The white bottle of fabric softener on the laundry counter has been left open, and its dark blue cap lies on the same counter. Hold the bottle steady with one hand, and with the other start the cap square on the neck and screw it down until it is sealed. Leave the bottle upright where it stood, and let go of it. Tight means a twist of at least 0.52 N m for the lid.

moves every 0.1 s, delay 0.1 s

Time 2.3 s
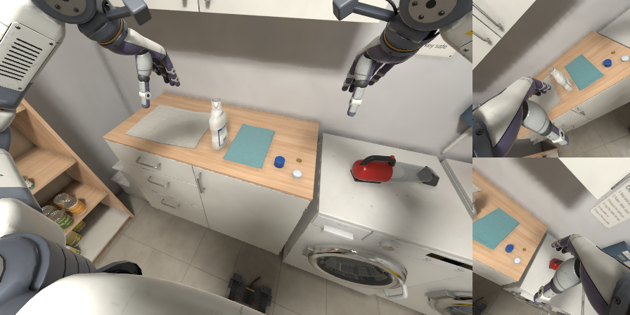C547 R567553344500600500534500594096t515488623i521606624m504606625r487607622l472604602e617540273 L456553353500600500466500406096t515512623i521394624m504394625r487393622l472396602e384552307

hold
B501500503
B504500510
B507500521
B511500533
B514499543
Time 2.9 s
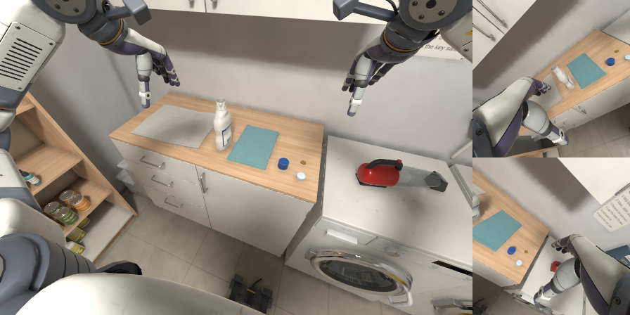C547 R567553345500600500534500594096t515488623i521606624m504606625r487607622l472604602e616540273 L456553353500600500466500406096t515512623i521394624m504394625r487393622l472396602e383552307

B518499552
B520498560
B523497568
B524496574
B525494579
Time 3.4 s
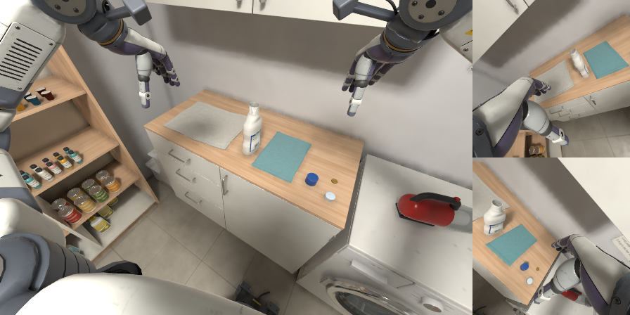C547 R567553345500600500534500594096t515488623i521606624m504606625r487607622l472604602e616540273 L456553353500600500466500406096t515512623i521394624m504394625r487393622l472396602e383552307

B524492581
B524491584
B523490583
B521490581
B519489578
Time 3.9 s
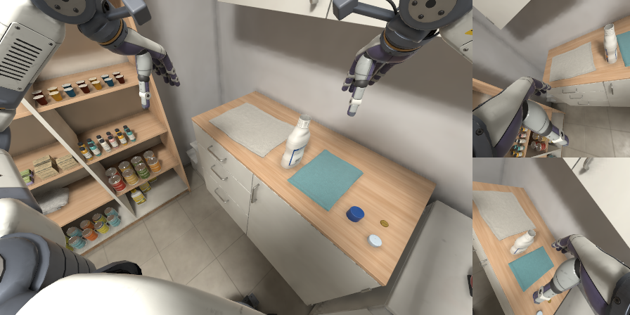C547 R567553344500600500534500594096t515488623i521606624m504606625r487607622l472604602e616540273 L456553353500600500466500406096t515512623i521394624m504394625r487393622l472396602e383552306

B516489573
B514490567
B512490562
B509491552
B507493544
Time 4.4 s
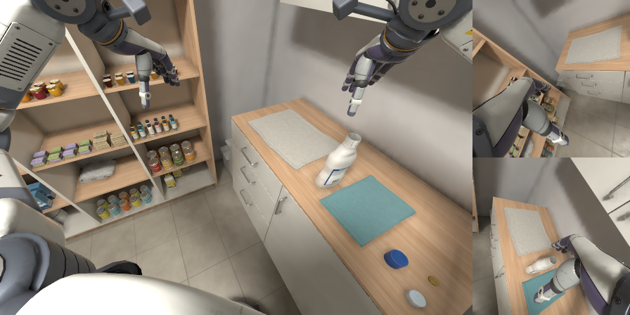C547 R567553344500600500534500594096t515488623i521606624m504606625r487607622l472604602e617540273 L456553353500600500466500406096t515512623i521394624m504394625r487393622l472396602e384552306

B505495533
B503496523
B501498512
hold
hold
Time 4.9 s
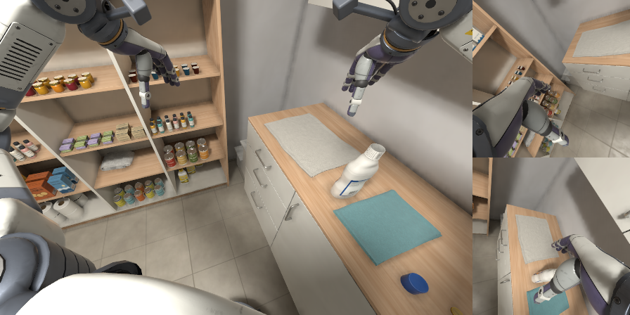C547 R567553344500600500534500594096t515488623i521606624m504606625r487607622l472604602e617540273 L456553353500600500466500406096t515512623i521394624m504394625r487393622l472396602e384552307

hold
hold
hold
hold
Le497493495
Le495488492
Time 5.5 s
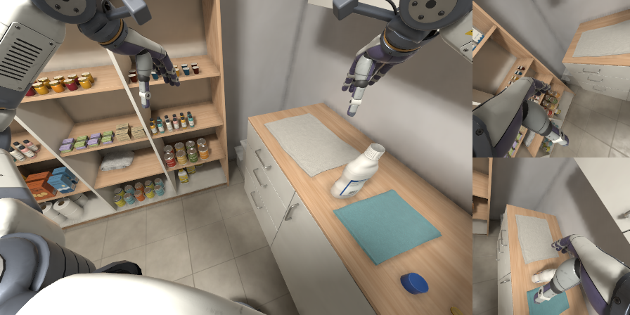C547 R567553344500600500534500594096t515488623i521606624m504606625r487607622l472604602e617540273 L456553353500600500466500406096t515512623i521394624m504394625r487393622l472396602e383552306

Le494488491
Le495490492
Le495490492
hold
Le496491493
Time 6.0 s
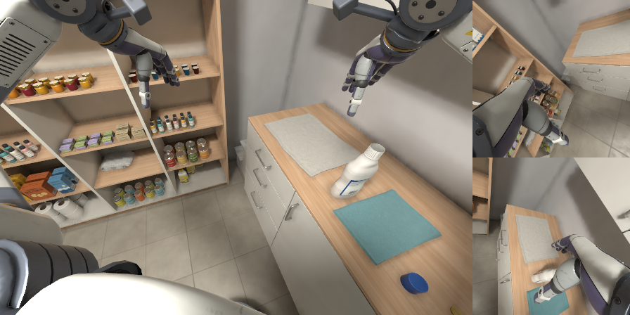C547 R567553344500600500534500594096t515488623i521606624m504606625r487607622l472604602e617540273 L456553353500600500466500406096t515512623i521394624m504394625r487393622l472396602e381547302

R502502498t500508501i500493501m500492500r500492500l500494503 L504501501500501499500
R508507491t500512501i500488501m500488500r500488500l500491505 L514504504499504496500
R515514483i500488501m500488500r500488500 L529510507497507493500
R524522475t500505500i500496500m500495500r500495500l501494503 L545515510494511490500e512497516
R530528470t500502500r500497500 L556518512493513487500
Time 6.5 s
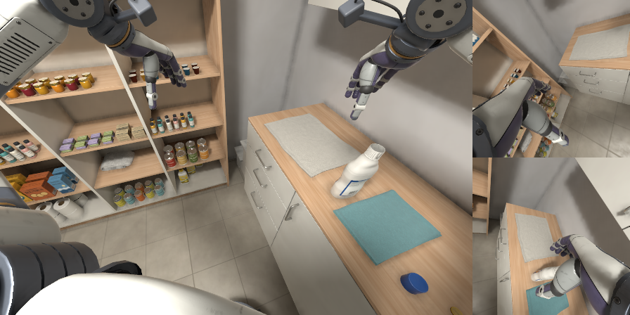C547 R571556340500600500534500594079t515500624i521593626m504594625r488594622l472596607e623544267 L464556355506600497460500408096t515512623i521394624m504394625r487393622l472396602e384544305

R533531466t500509501i500496500m500498500 L561519511492513484500
R532531465t500502500i500501500m500499500 L562520509492512483500
R530530465t500507500i500498500m500498500 L561520506492510482500
R529530466t500497500i500500499 L560520505491509482500e523508523
R529531467t500497500i500499500 L560520503490508481500
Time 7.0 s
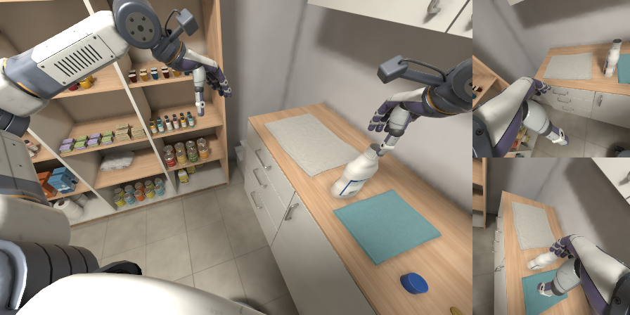C547 R586571324500600500534500594070t515506625i521591626m504592625r488592622l473592608e635554244 L494565359529593480442501418096t515512623i521394624m504394625r487393622l472396602e394547317

R531532467 L562520502490507480500
R531532467 L562521501490505480500
R530533467 L562522501489503480500
R529533467 L562523501488501480500
R529534467 L561524500488500480500e536529518
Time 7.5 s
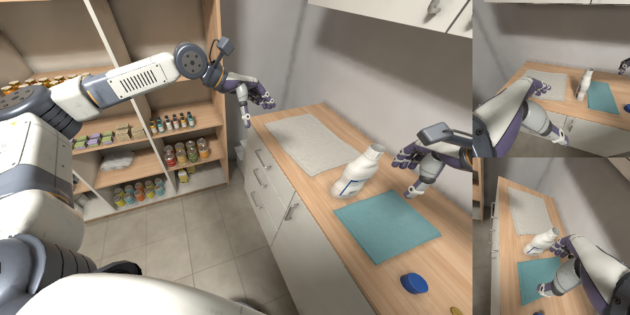C547 R600587307500600500534500594074t515503625i521591626m504591625r488592622l473592608e641559216 L524575359554574460435506424096t515512623i521394624m504394625r487393622l472396602e409557328

R529535468 L560526500487498480500
R528535469 L559529500487495480500
R528536469 L558533500487493481500
R527537470 L556535500487491481500
R527539470 L555539501487489482500
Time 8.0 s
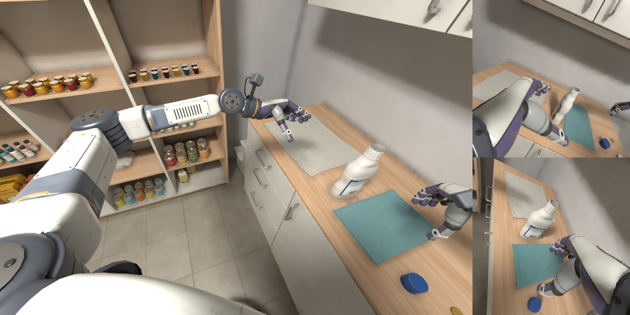C547 R614604292500600500534500594074t515502625i521591626m504591625r488592622l473592608e637555189 L554587358576544451442509419096t515512623i521394624m504394625r487393622l472396602e429576333

R526539471 L552544500487486483500e543531499
R525540473 L548548498489484485500e545513502
R524543474 L544552496490481486500e548509501
R522545476 L539555494491479488500
R518546479 L534557492492478490500
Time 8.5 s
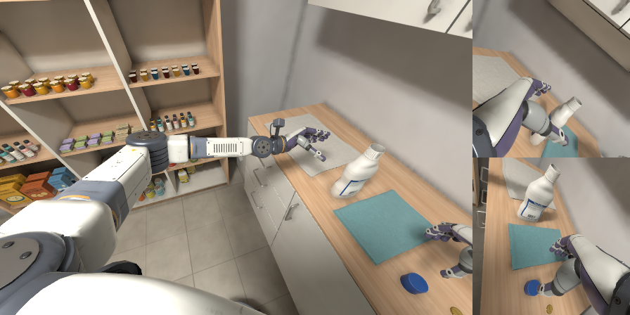C547 R627625278500600500534500594074t515502625i521591626m504591625r488592622l473592608e632549178 L579608358594513467466505406096t515512623i521394624m504394625r487393622l472396602e451588332

R513542485 L526552489495479492500
R508536491 L518542488497482494500
R504526495 L511530490498486496500
R501517498 L506519492499490498500
R500508499 L502508496
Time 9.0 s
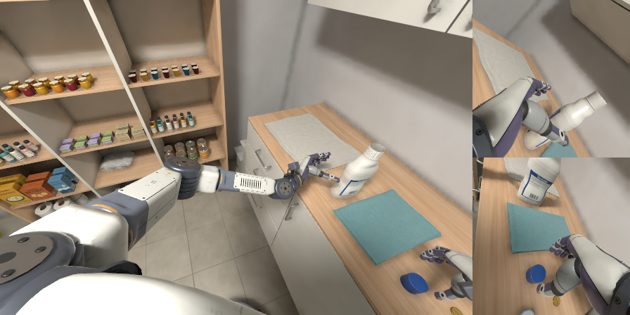C547 R632642272500600500534500594074t515502625i521591626m504591625r488592622l473592608e633550180 L589628354600501495495500400096t515512623i521394624m504394625r487393622l472396602e465603322

hold
hold
hold
R501508501 L512501500
R501518501 L525501500t500496501i500505501m500505500r500505500l500503502e527498494
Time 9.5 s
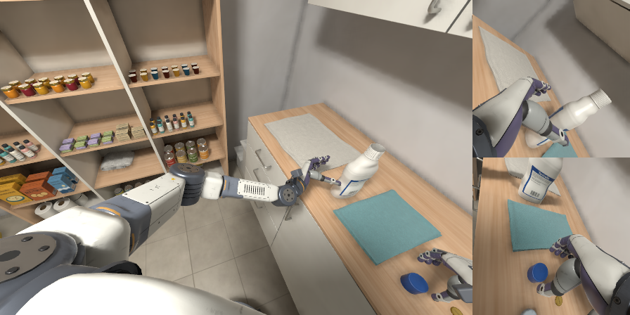C547 R632644272500600500534500594074t515502625i521591626m504591625r488592622l473592608e634551180 L591630354600500498498500400096t515512623i521394624m504394625r487393622l472396602e467604321

R501528500 L539501499e541497488
R502531499t500504500i500496500m500495500r500495500l500497501 L544501500t500496501i500506501m500505500r500505500l500503502e547495484
R502529499 L541500500t500496501i500502500m500501500r500504500l500503502e546495482
R500525500t500504500i500496500r500496500 L534500500t500489502i500505501m500502500r500506500l500505502e540495482
R499517500t500503500i500499500m500499500 L523500500t500495500i500504500m500505500e530496485
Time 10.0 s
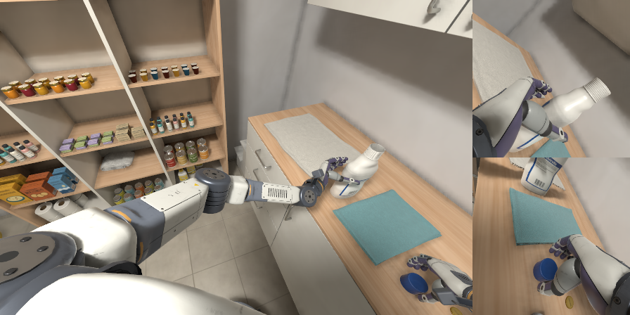C547 R632658272500600500534500594066t515506625i521587626m504587625r488588622l473588610e636557187 L609630353600500498498500400089t515504625i521402626m504399625r488402622l472402606e488602313

R499511500t500510500i500496500m500497500 L515500500i500504500r500503500l500502501e520497489
Rt500503500i500499500m500499500 L507500500i500500499m500501500e511498495
R500502500t500498500 Lt500489501i500505500m500504500r500501500
Rm500501500 L501500500t500499500i500499500m500501500
Rt500503500i500496500m500495500r500495500l499498500 Lt500492500i500504500m500503500r500506500l500504502
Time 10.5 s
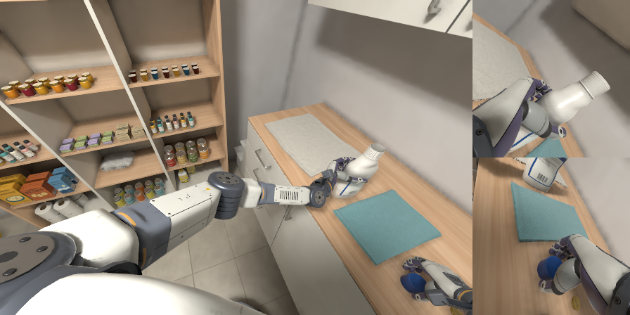C547 R632661272500600500534500594062t515509625i521586626m504586625r488587622l473588610e636558188 L614630353600500498498500400075t515496625i521408626m504405625r488405622l472405607e493601310

Rt500504500l499498500 Lt500501499i500504500m500505500r500505500
Ri500496500m500495500r500495500l499499499 Lt500499499i500504500r500505500l500504501
Rt500504500i500496500m500495500r500495500l499502498 Lt500498500i500504500m500505500r500505500l500507501
Ri500495500m500495500r500495500 Lt500496500i500504500m500505500r500505500l500507501
Rt500504500i500495500m500495500r500495500 Lt500495500i500504500m500505500r500505500l500506500
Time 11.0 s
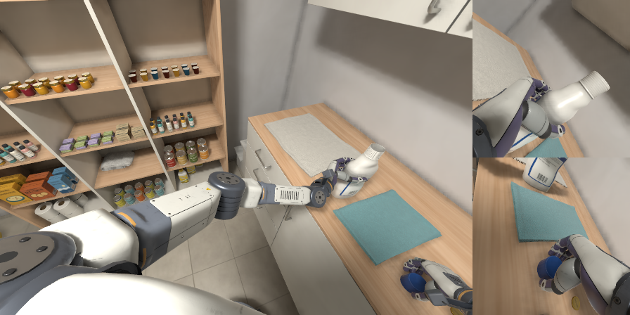C547 R632661272500600500534500594048t515514625i521579626m504577625r488579622l473584610e636558188 L614630353600500498498500400066t515494625i521413626m504412625r488414622l472414609e493601310

Rt500504500i500494500m500495500r500495500l500497499 Lt500501500i500504500m500505500r500505500l500505500
Rt500499500i500494500m500500499r500495500l500494500 Lt500498500i500501500m500501500l500501500
Ri500494500r500495500l500494500 Lt500484500i500507500m500503500l500499500
Rt500501500i500499500m500499500r500494500l500492500 Lt501469496i500513499m500506499r500503500
Rt501516498i500494499m500495500l500491500 Lt502463493i500517498m500509498r500504500
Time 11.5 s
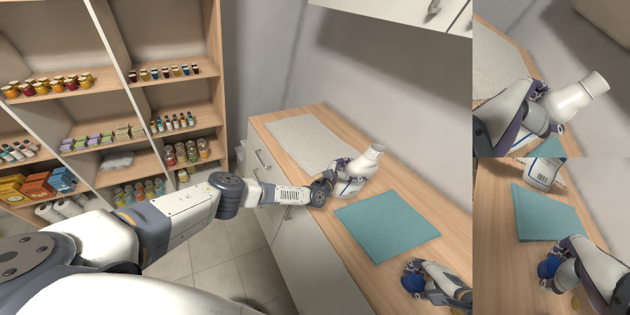C547 R632661272500600500534500594046t515513625i521572626m504576625r488571622l472577609e637558188 L614630353600501498498500400062t515491625i521415626m504414625r488416622l472417609e493601310

Rt502529494i500488497m500492499 Lt502466493i500518498
Rt503536490i499482495m500490497 Lt502465493i499520498m500512498l500501500
Rt502533490m500489497 Lt502466493
Rt502534489i499479494m501486496r500494498l500497500
hold
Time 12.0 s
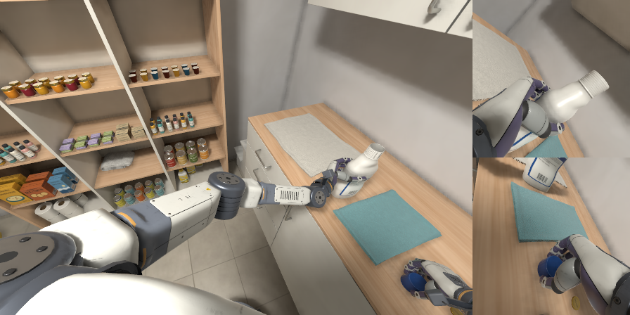C547 R632661272500600500534500594040t516518624i521572626m504575625r487569622l472570609e637558188 L614630353600500498498500400061t516490625i521415625m504414625r487416622l472418609e493601310

Rt501534490
hold
R500493501
R500480502r501497499
R499463505500499500500t500531491i500482495m500488497r501497500
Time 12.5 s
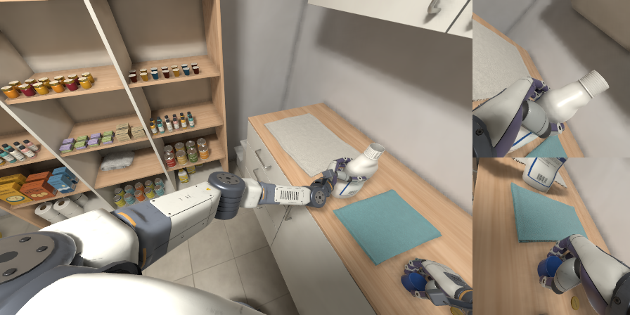C547 R632658273500600500534500594040t516518624i521572626m504575625r487567621l472568609e636557187 L614630353600500498498500400061t516490625i521415625m504414625r487416622l472418609e493601310

R498448510500497500500t499525494i500485496m500490497r501498500e493485480
R496440517500495500500e493489482
R495438523500494500500t500527493m500489497r500496499
R493441528500494500500t500529492i499485496
R492444532499494500500t500527493
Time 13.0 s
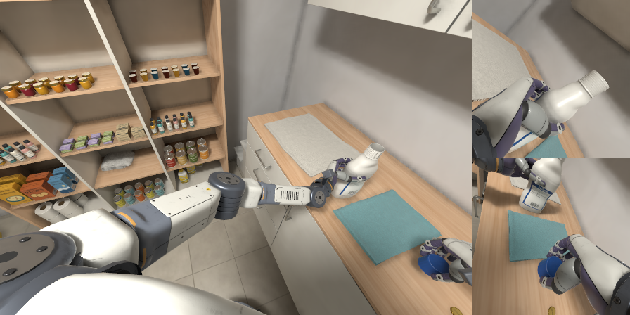C547 R631630281501600500527500596040t516518624i522571625m504575625r487568622l472568609e634552181 L614630353600500498498501400061t515490625i520415625m504414625r487416622l472418609e493601310

R491445537500494501500t500525495i499486497
R490448541500494501500
R490452545500494500500t500525494i499487497
R489455548500494500500
R489459551500494500500
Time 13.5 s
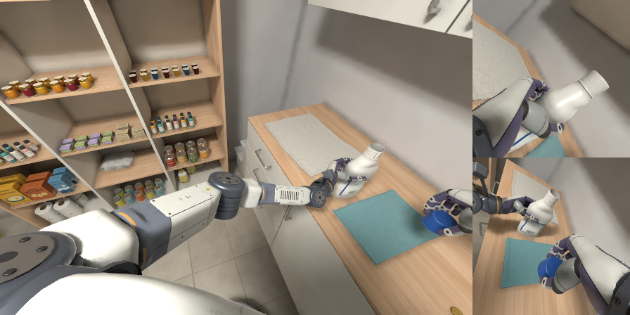C547 R626605301500600500517500599040t516517625i521570625m504574625r487567622l472568609e639557196 L614630353600500498498501400061t515490625i520415625m504414625r487416622l472418609e493601310

R487462554500493500500e508506561
R487467556500493500500
R487471558500493500500 Lt501466493i500520498
R486477560500492500500
R485483563500492500500
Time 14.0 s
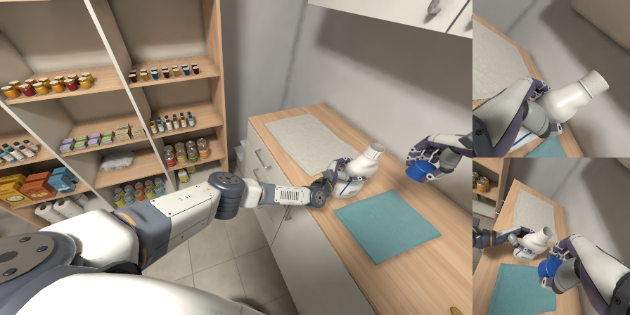C547 R619589329500600499505501600040t516517625i521570625m504574625r487567622l472568609e640559227 L614630353600500498498500400061t515490625i521415625m504414625r487416622l472418609e493601310

R485490560501491500500t500529492i499486496m501490497
R487499553501491499500t500532491i499484496m501489497r501496499
R492505540501493499500t501535489i499482495m501488497
R495509526
R498508514501499500500
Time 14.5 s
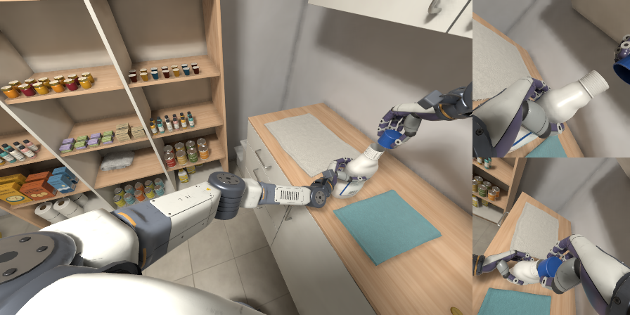C547 R614588352500600499492501600039t516518624i521570626m504574625r487567622l472568609e633560250 L614630353600500498498500400061t515490625i521415625m504414625r487416622l472418609e494601310

R499505506t500531491i500484495
Rt499525494i500487497m500490497r501496499
hold
hold
R499507499502500494500
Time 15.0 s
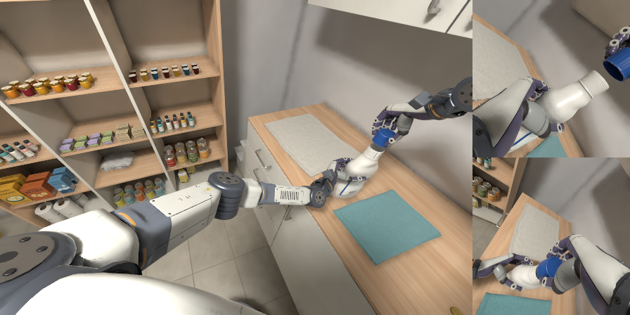C547 R613589354500600500492500600040t515517625i522570626m504574625r488567622l472568609e632560252 L614630353600501498498500400061t515490625i521415625m504414625r487416622l472418609e493601310

R497514498505500489500
R496516498505500489500
R498513499504500492500
R500508500
R502505501
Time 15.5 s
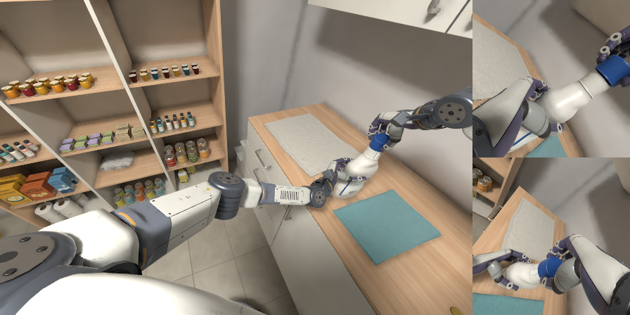C547 R613595353514599506492495600040t515517624i521570626m504574625r488567622l472568609e634562249 L614630353600501498498500400061t515490625i521415625m504414625r487416622l472418609e493601310

R503502502499500502500
R502503502498500504500
R502503501497500506500
R502503501496500508500
R503503501496500508500
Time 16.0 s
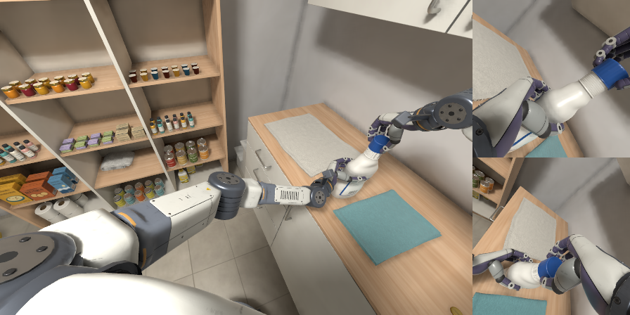C547 R614596354507600503492498600040t515517624i522570626m504574625r488567622l472568609e633563250 L614630353600501498498500400061t515490625i521415625m504414625r487416622l472418609e493601310

R502503501497500507500
hold
R500500500500500502500
hold
hold
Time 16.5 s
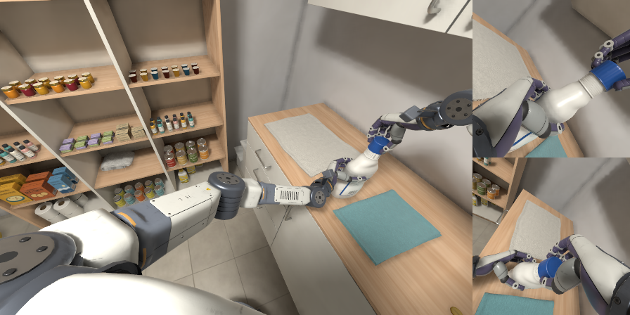C547 R614597354500600500492500600040t515517624i522570626m504574625r488567622l472568609e633563250 L614630353600500498498500400061t515490625i521415625m504414625r487416622l472418609e493601310

hold
R500506501
R500512501
R500516500499500500500
R500514500500502500500
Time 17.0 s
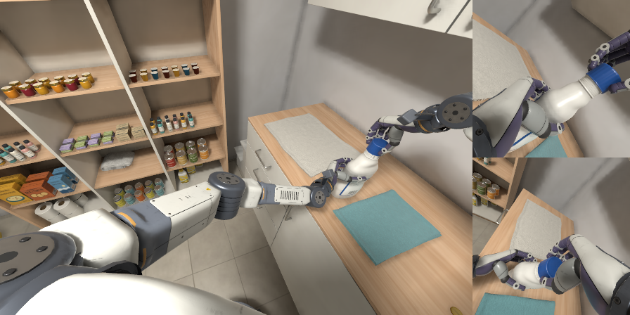C547 R614601354500600500492500600040t515517624i522570626m504574625r488567622l472568609e633565250 L614630353600501498498500400061t515490625i521415625m504414625r487416622l472418609e493601310

R501509501500513500500
R501504502500526500500
R501502503499540500500t501528493m501490497
R502502503500549500500
R503501503500554500500t501529493i498486496m500489497
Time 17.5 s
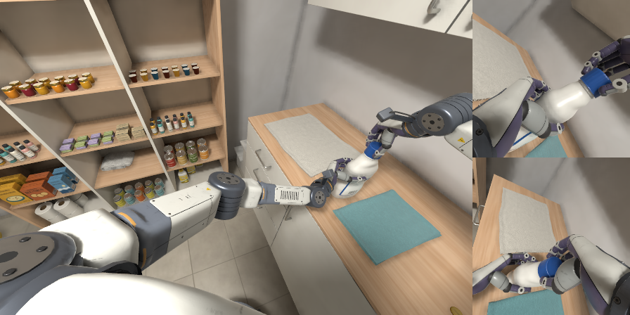C547 R614603355500600500539500592040t515517624i522570626m505574625r488567622l472568609e631564253 L614630353600500498498500400061t515490625i521415625m504414625r487416622l472418609e494601310

R503501503500556500500t502533491i498484496m500488497
R504501503499556500500t502536489i499482495m500487496r500495499
R504501502499555500500
R504501500499555500500i499483495e469490540
R503502499499556500500e467479538
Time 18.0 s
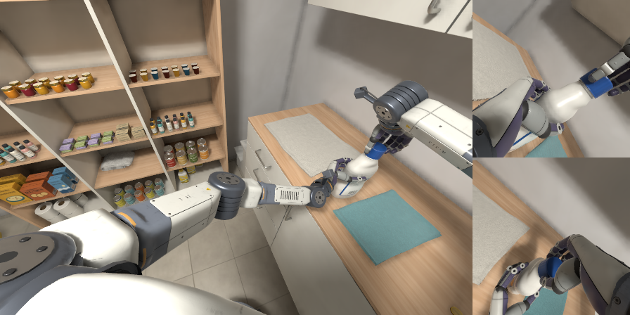C547 R616603355499600501597501524039t515517625i521570626m504574625r487567622l472568609e620563271 L614630353600500498498500400061t515490625i521415625m504414625r487416622l472418609e493601310

R503502499499555500500e463470538 Le500499500
R503502498499555500500t502532491i499484496m500488497e458469537
R503501498499551500500t502535489i499483495m500487496e456477533
R502501498500549500500e453488531
R501500499500539500500
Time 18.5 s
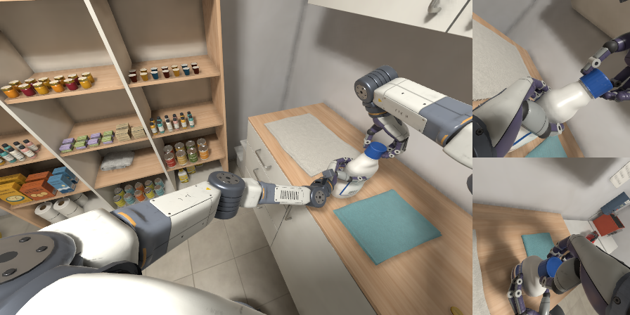C547 R618603354500600500579500438039t516517624i520570626m504574625r487567622l472568609e600551288 L614630353600500498498500400061t515490624i521415625m504415625r487416622l472418609e494601310

R501500499500526500500
R500501498500517500500 Lt500465493r501506499
R501502499499513500500
R500501499500511500500t500524495i500488497m501492498r501497499e457509516
R499500500500507500500t500506500i500497500m500498500r500499500
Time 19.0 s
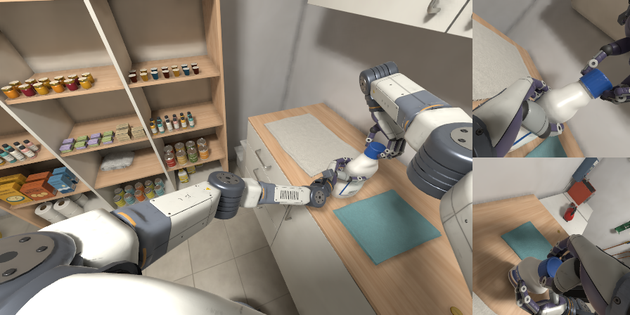C547 R618603354499600500554500416040t516517625i520570626m504574625r487567622l472568609e581554296 L614630353600500498498500400061t515490624i521415625m504415625r488416622l472418609e493601311

R500499500t500499500i500502500m500501500r500502500l500502500
Rt500497500i499504500m500504500r500504500l500504500
Rt500495499i499508499m500507499r500509500l500509500
Rt499492499i500512499m500510499r500515500l500515500
Rt499495499i501509500m500505500
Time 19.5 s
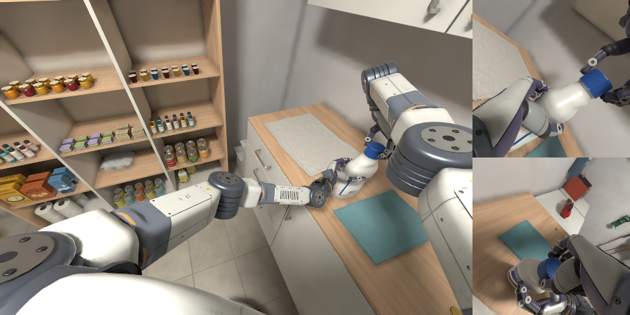C547 R618603354500600500552500415055t516510624i520579625m504582625r487577622l472578609e579555297 L614630353600500498498500400061t515490624i521415625m504414625r488416622l472418609e493601310

Rt499499500i501504500
Rt499502500l500502500
hold
R500499502500498500500e512496497
R499499502500494499500e529486490 Le501499500
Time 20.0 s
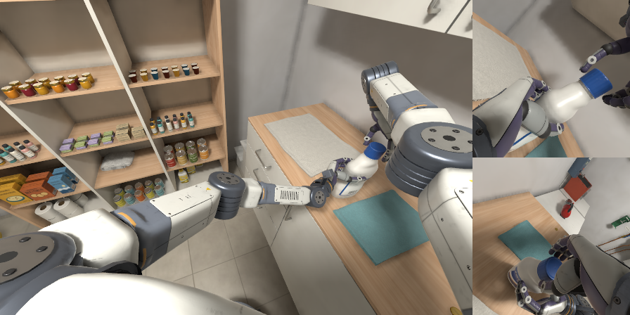C547 R618603354500600500553500415058t515510624i521583625m504583625r487584622l472585609e580554296 L614630353600500498498500400061t515490624i521415625m504414625r488416621l472418609e494601310

R499500500500489500500 Lt502465493
R499503497499487500500
R498501499500480501500e531481484
R497500500500471500500
R498500499500463501500
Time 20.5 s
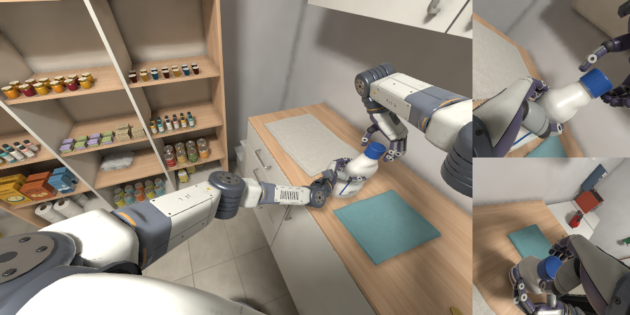C547 R617603354501600500576499435058t515510624i521583625m504583625r487584622l472585609e597545289 L614630353600500498498500400061t515490625i521415625m504415625r488416621l472418609e493601310

R498500498500455501500
R499500497500449501500
R498500497500445500500
R499500499500445500500
R499500500500444500500
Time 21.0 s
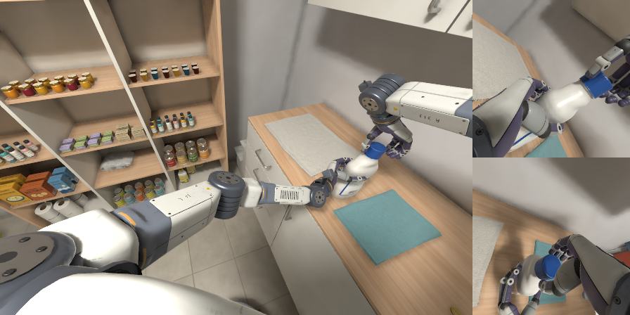C547 R616603353500600500599500514058t515510624i521583625m504583625r487584622l472585609e616536272 L614630353600500498498500400061t515490625i521415625m504414625r488416621l472418609e493601311

R500500500500444501500
R500500500500444501500
R501500500500444501500
R501500501501448500500
R501500501501451501500
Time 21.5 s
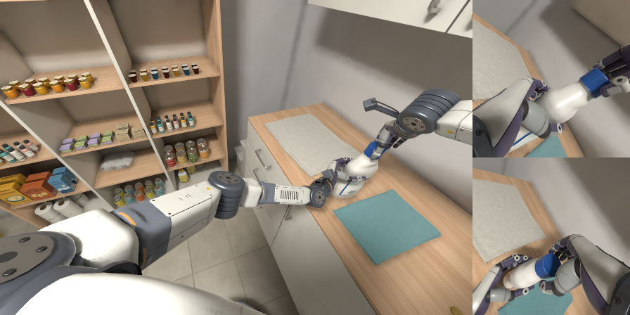C547 R616603353500600499547501589058t515510624i521583625m504583625r487584622l472585609e630538254 L614630353600501498498500400061t515490625i521415625m504414625r488416621l472418609e493601311

R501500501501457501500
R501500501501462501500
R501501501501471501500t500506500i500495500m500495500r500495500l501495500
R500500501500484501500
R500500501500495500500i500495500m500495500r500495500l500495500
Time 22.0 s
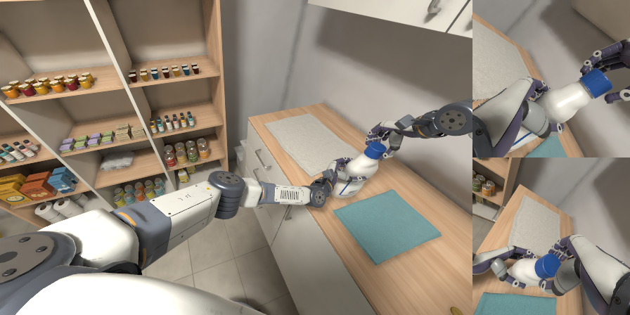C547 R616603353500600500492500600050t515514624i521579625m504580625r487580622l473581609e633544249 L614630353600500498498500400061t515490625i521415625m504414625r488416621l472418609e493601311

Rt500504500i500495500m500495500r500495500l500495500
Rt500504500i500495500m500495500r500495500l500495500
Rt500499500i500501500m500495500r500495500l500495500
Ri500501500m500495500r500495500l500495500
Rt501510499i500495499m500498499l500498500
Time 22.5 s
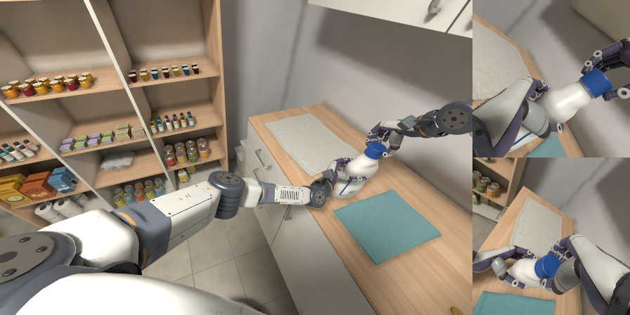C547 R616603354500600500492500600046t515515624i521578625m504574626r487572622l472573609e633544249 L614630353600500498498500400061t515490625i521415625m504415625r488416621l472418609e493601310

Rt502524496i500487498m500495498
Rt503535490i500482496m500492497
Rm501490497
Rt503533490i499480496m501488497r500498500l500498500
hold
hold
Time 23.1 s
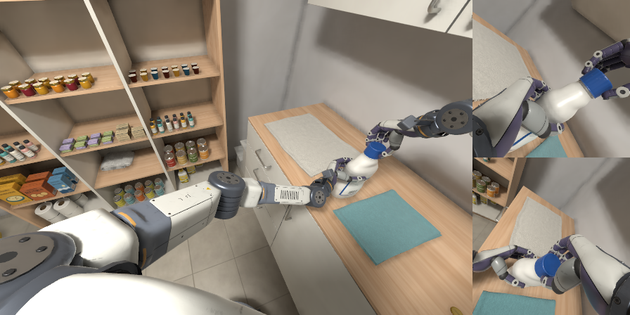C547 R616603353500600500492500600041t515519624i521576625m504574625r487570622l472572609e633544249 L614630353600500498498500400061t515490625i521415625m504414625r488416621l472418609e493601311

hold
R500501500500513500500
R500501500500526500500
R500501500500538500500
R500501500499544500500
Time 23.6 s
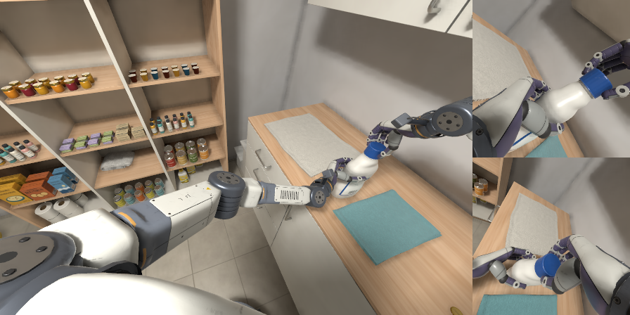C547 R616603353500600500514500599041t515519624i521576625m504574625r487569622l472571609e632541250 L614630353600500498498500400061t515490625i521415625m504414625r488416621l472418609e493601311

R500501500499549500500 L500500500
R500501501500552500500
R500501501500555500500
R500501500500556500500
R500501500499556500500
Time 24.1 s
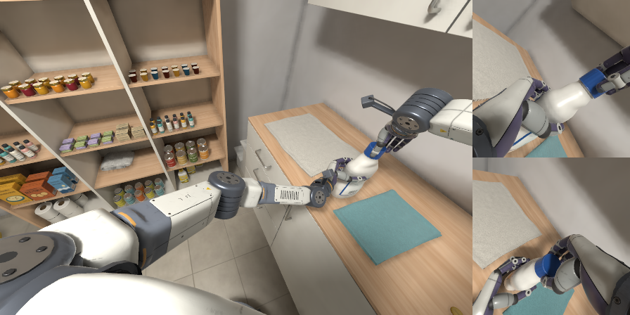C547 R616603353499600501584500554041t514519624i521576625m504574625r487569622l472571609e623537264 L614630353600500498498500400061t515490625i521415625m504414625r488416621l472418609e493601311

R500501500499555500500
R500501500499556500500
R500501500499556500500
R499501500499553500500t508533490
R499501500499547500500
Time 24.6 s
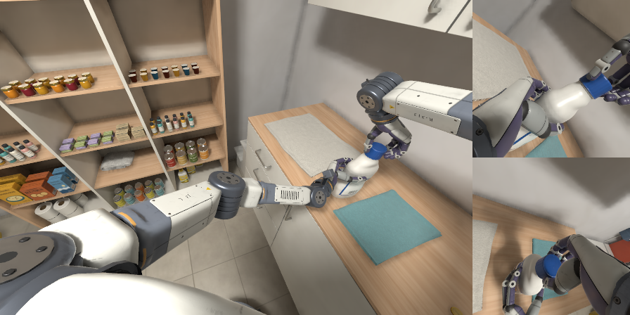C547 R616603353500600501594500465040t506519623i522574625m505575626r487569622l472571609e606542283 L614630353600500498498500400061t515490624i521415626m504414625r488416621l472418609e493601311

R498501499499538501500t517533491m499486496
R498501499499527501500t519533491m499485496
R498501499500517501500t521533491
Rt523533490
Lt503466493m501511498r500505499
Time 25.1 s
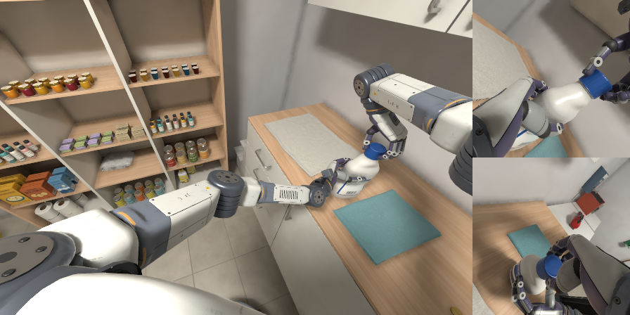C547 R616603353501600500568500426039t504520623i524574625m504575626r487569622l472571609e595547290 L614630353600501496496500400060t515490624i521415626m504415625r488417621l472418609e493601311

Rt524534489i496482495
Rt525534489
Rt514523495i497488497m500491497 Lt502477497i499513499m500507499r500504500
Rt504505500i499497500m500498500 Lt500495500i500503500m500502500r500501500
Rt499499500i500501500m500502500r500502500l500502500 Lt500502500i500499500m500499500r500499500l500498500
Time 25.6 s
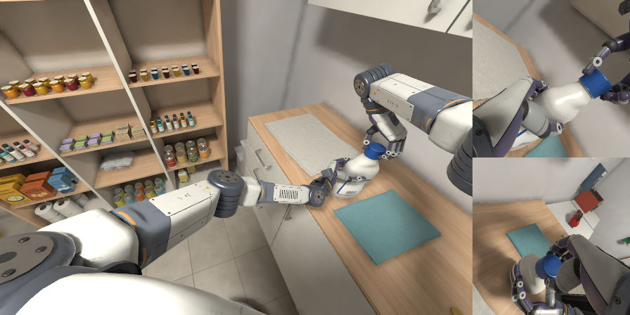C547 R616603353500600500568500426040t505520623i524574625m504575626r487569622l472571609e595547290 L614630353600501496496500400061t515490624i521415626m504415626r488416621l472418609e493600311

Rt499496500i500503500m500504500r500504500l500504500 Lt500503500i500496500m500496500r500496500l500496500
Rt501492500i500506500m500507500r500509500l500509500 Lt500508500i500493500m500493500r500493500l500494500
Rt507489500i499511500m500509500r500512500l501510500 Lt501509500i500492500m500493500r500492500l501492499
Rt508494501i498506500m500504500r500510500 Lt501505500i500497500m500497500r500495500
Rt507499501i497501500l500505500 Ll500496499
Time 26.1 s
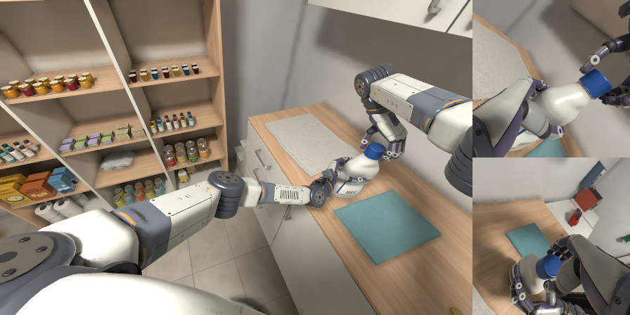C547 R616603353500600500566500425059t509510623i524584626m504584626r487580622l473581609e595548290 L614630353600500498498500400078t515500624i521407626m504407626r488408621l472409609e493601311

R499497500t504495501i498504500m500505500r500509500l499509499 L497500500t500508500i500492500m500491500r500490500l500491496
R500489500i499505500 L487501500t500509500i500493501
R499479498t502496500 L474501501i500494499l500493497
R496469492e509476492 L458500501
R491467483e517466484 L449499501500500499500r500499500
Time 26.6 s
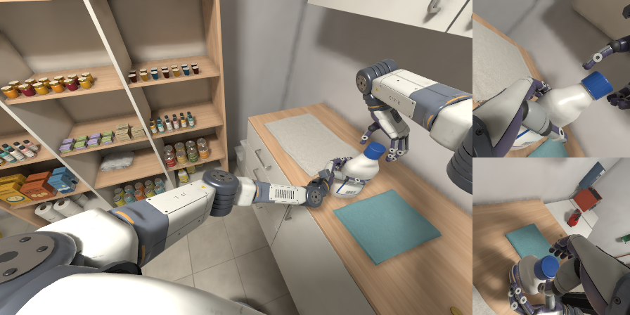C547 R615598353500600500566500425069t515504625i521589625m504589626r487590622l472591608e596543289 L607630353600501498498500400095t515508624i521400626m504398626r488398621l472399604e482603316

R488474471e526464477 L445499500i500499500
R485485462e531469471 L449500500
R484495457e528472470 L461500500
R485499461e519473474 L476500500
R488502470e510477481 L489500500
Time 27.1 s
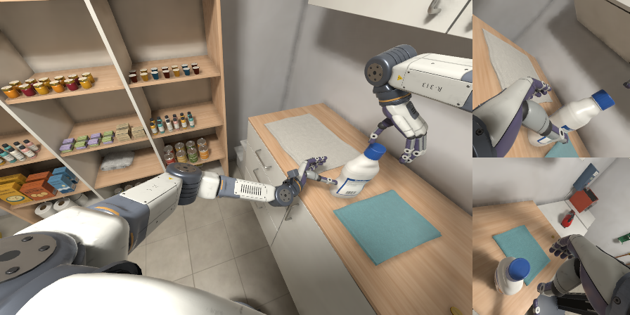C547 R609589337501600501566500425070t515504624i521589625m504589626r487590622l472591608e608527276 L584630354600500499499500400096t515509624i521398625m504398626r488397621l472400604e460604322

R491501480
hold
R499501497
hold
hold
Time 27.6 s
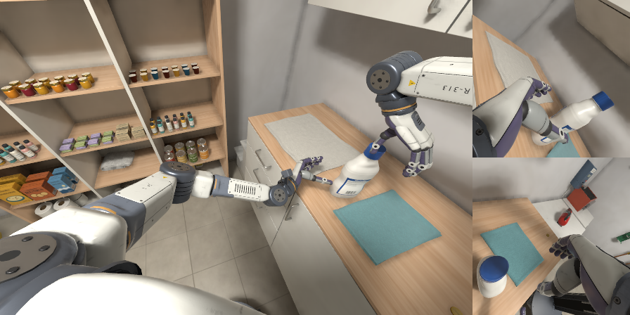C547 R606589330500600501566500425070t515504624i521589625m504589626r487590622l472591608e610524273 L582630354600500498498500400096t515509624i521398625m504398626r488397621l472400604e459604322

hold
hold
hold
hold
hold
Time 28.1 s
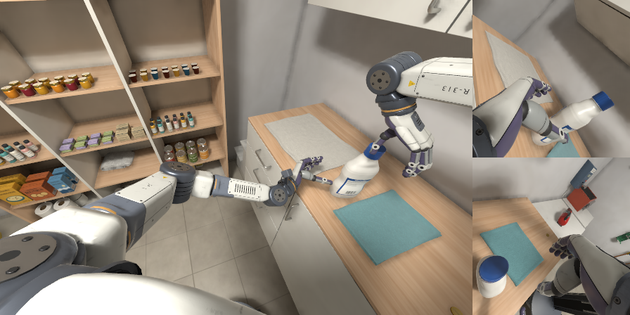C547 R606589330500600500566500425070t515504624i521589625m504589626r487590622l472591608e610524273 L583630354600500498498500400096t515509624i521398625m504398626r488397621l472400604e459604322

hold
hold
hold
hold
hold
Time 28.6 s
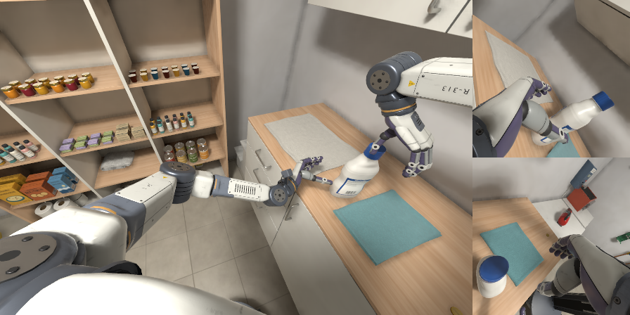C547 R606590330500600500566500425070t515504624i521589625m504589626r487590622l472591608e610524273 L583630354600500498498500400096t515509624i521398625m504398626r488397621l472400604e459604322

done
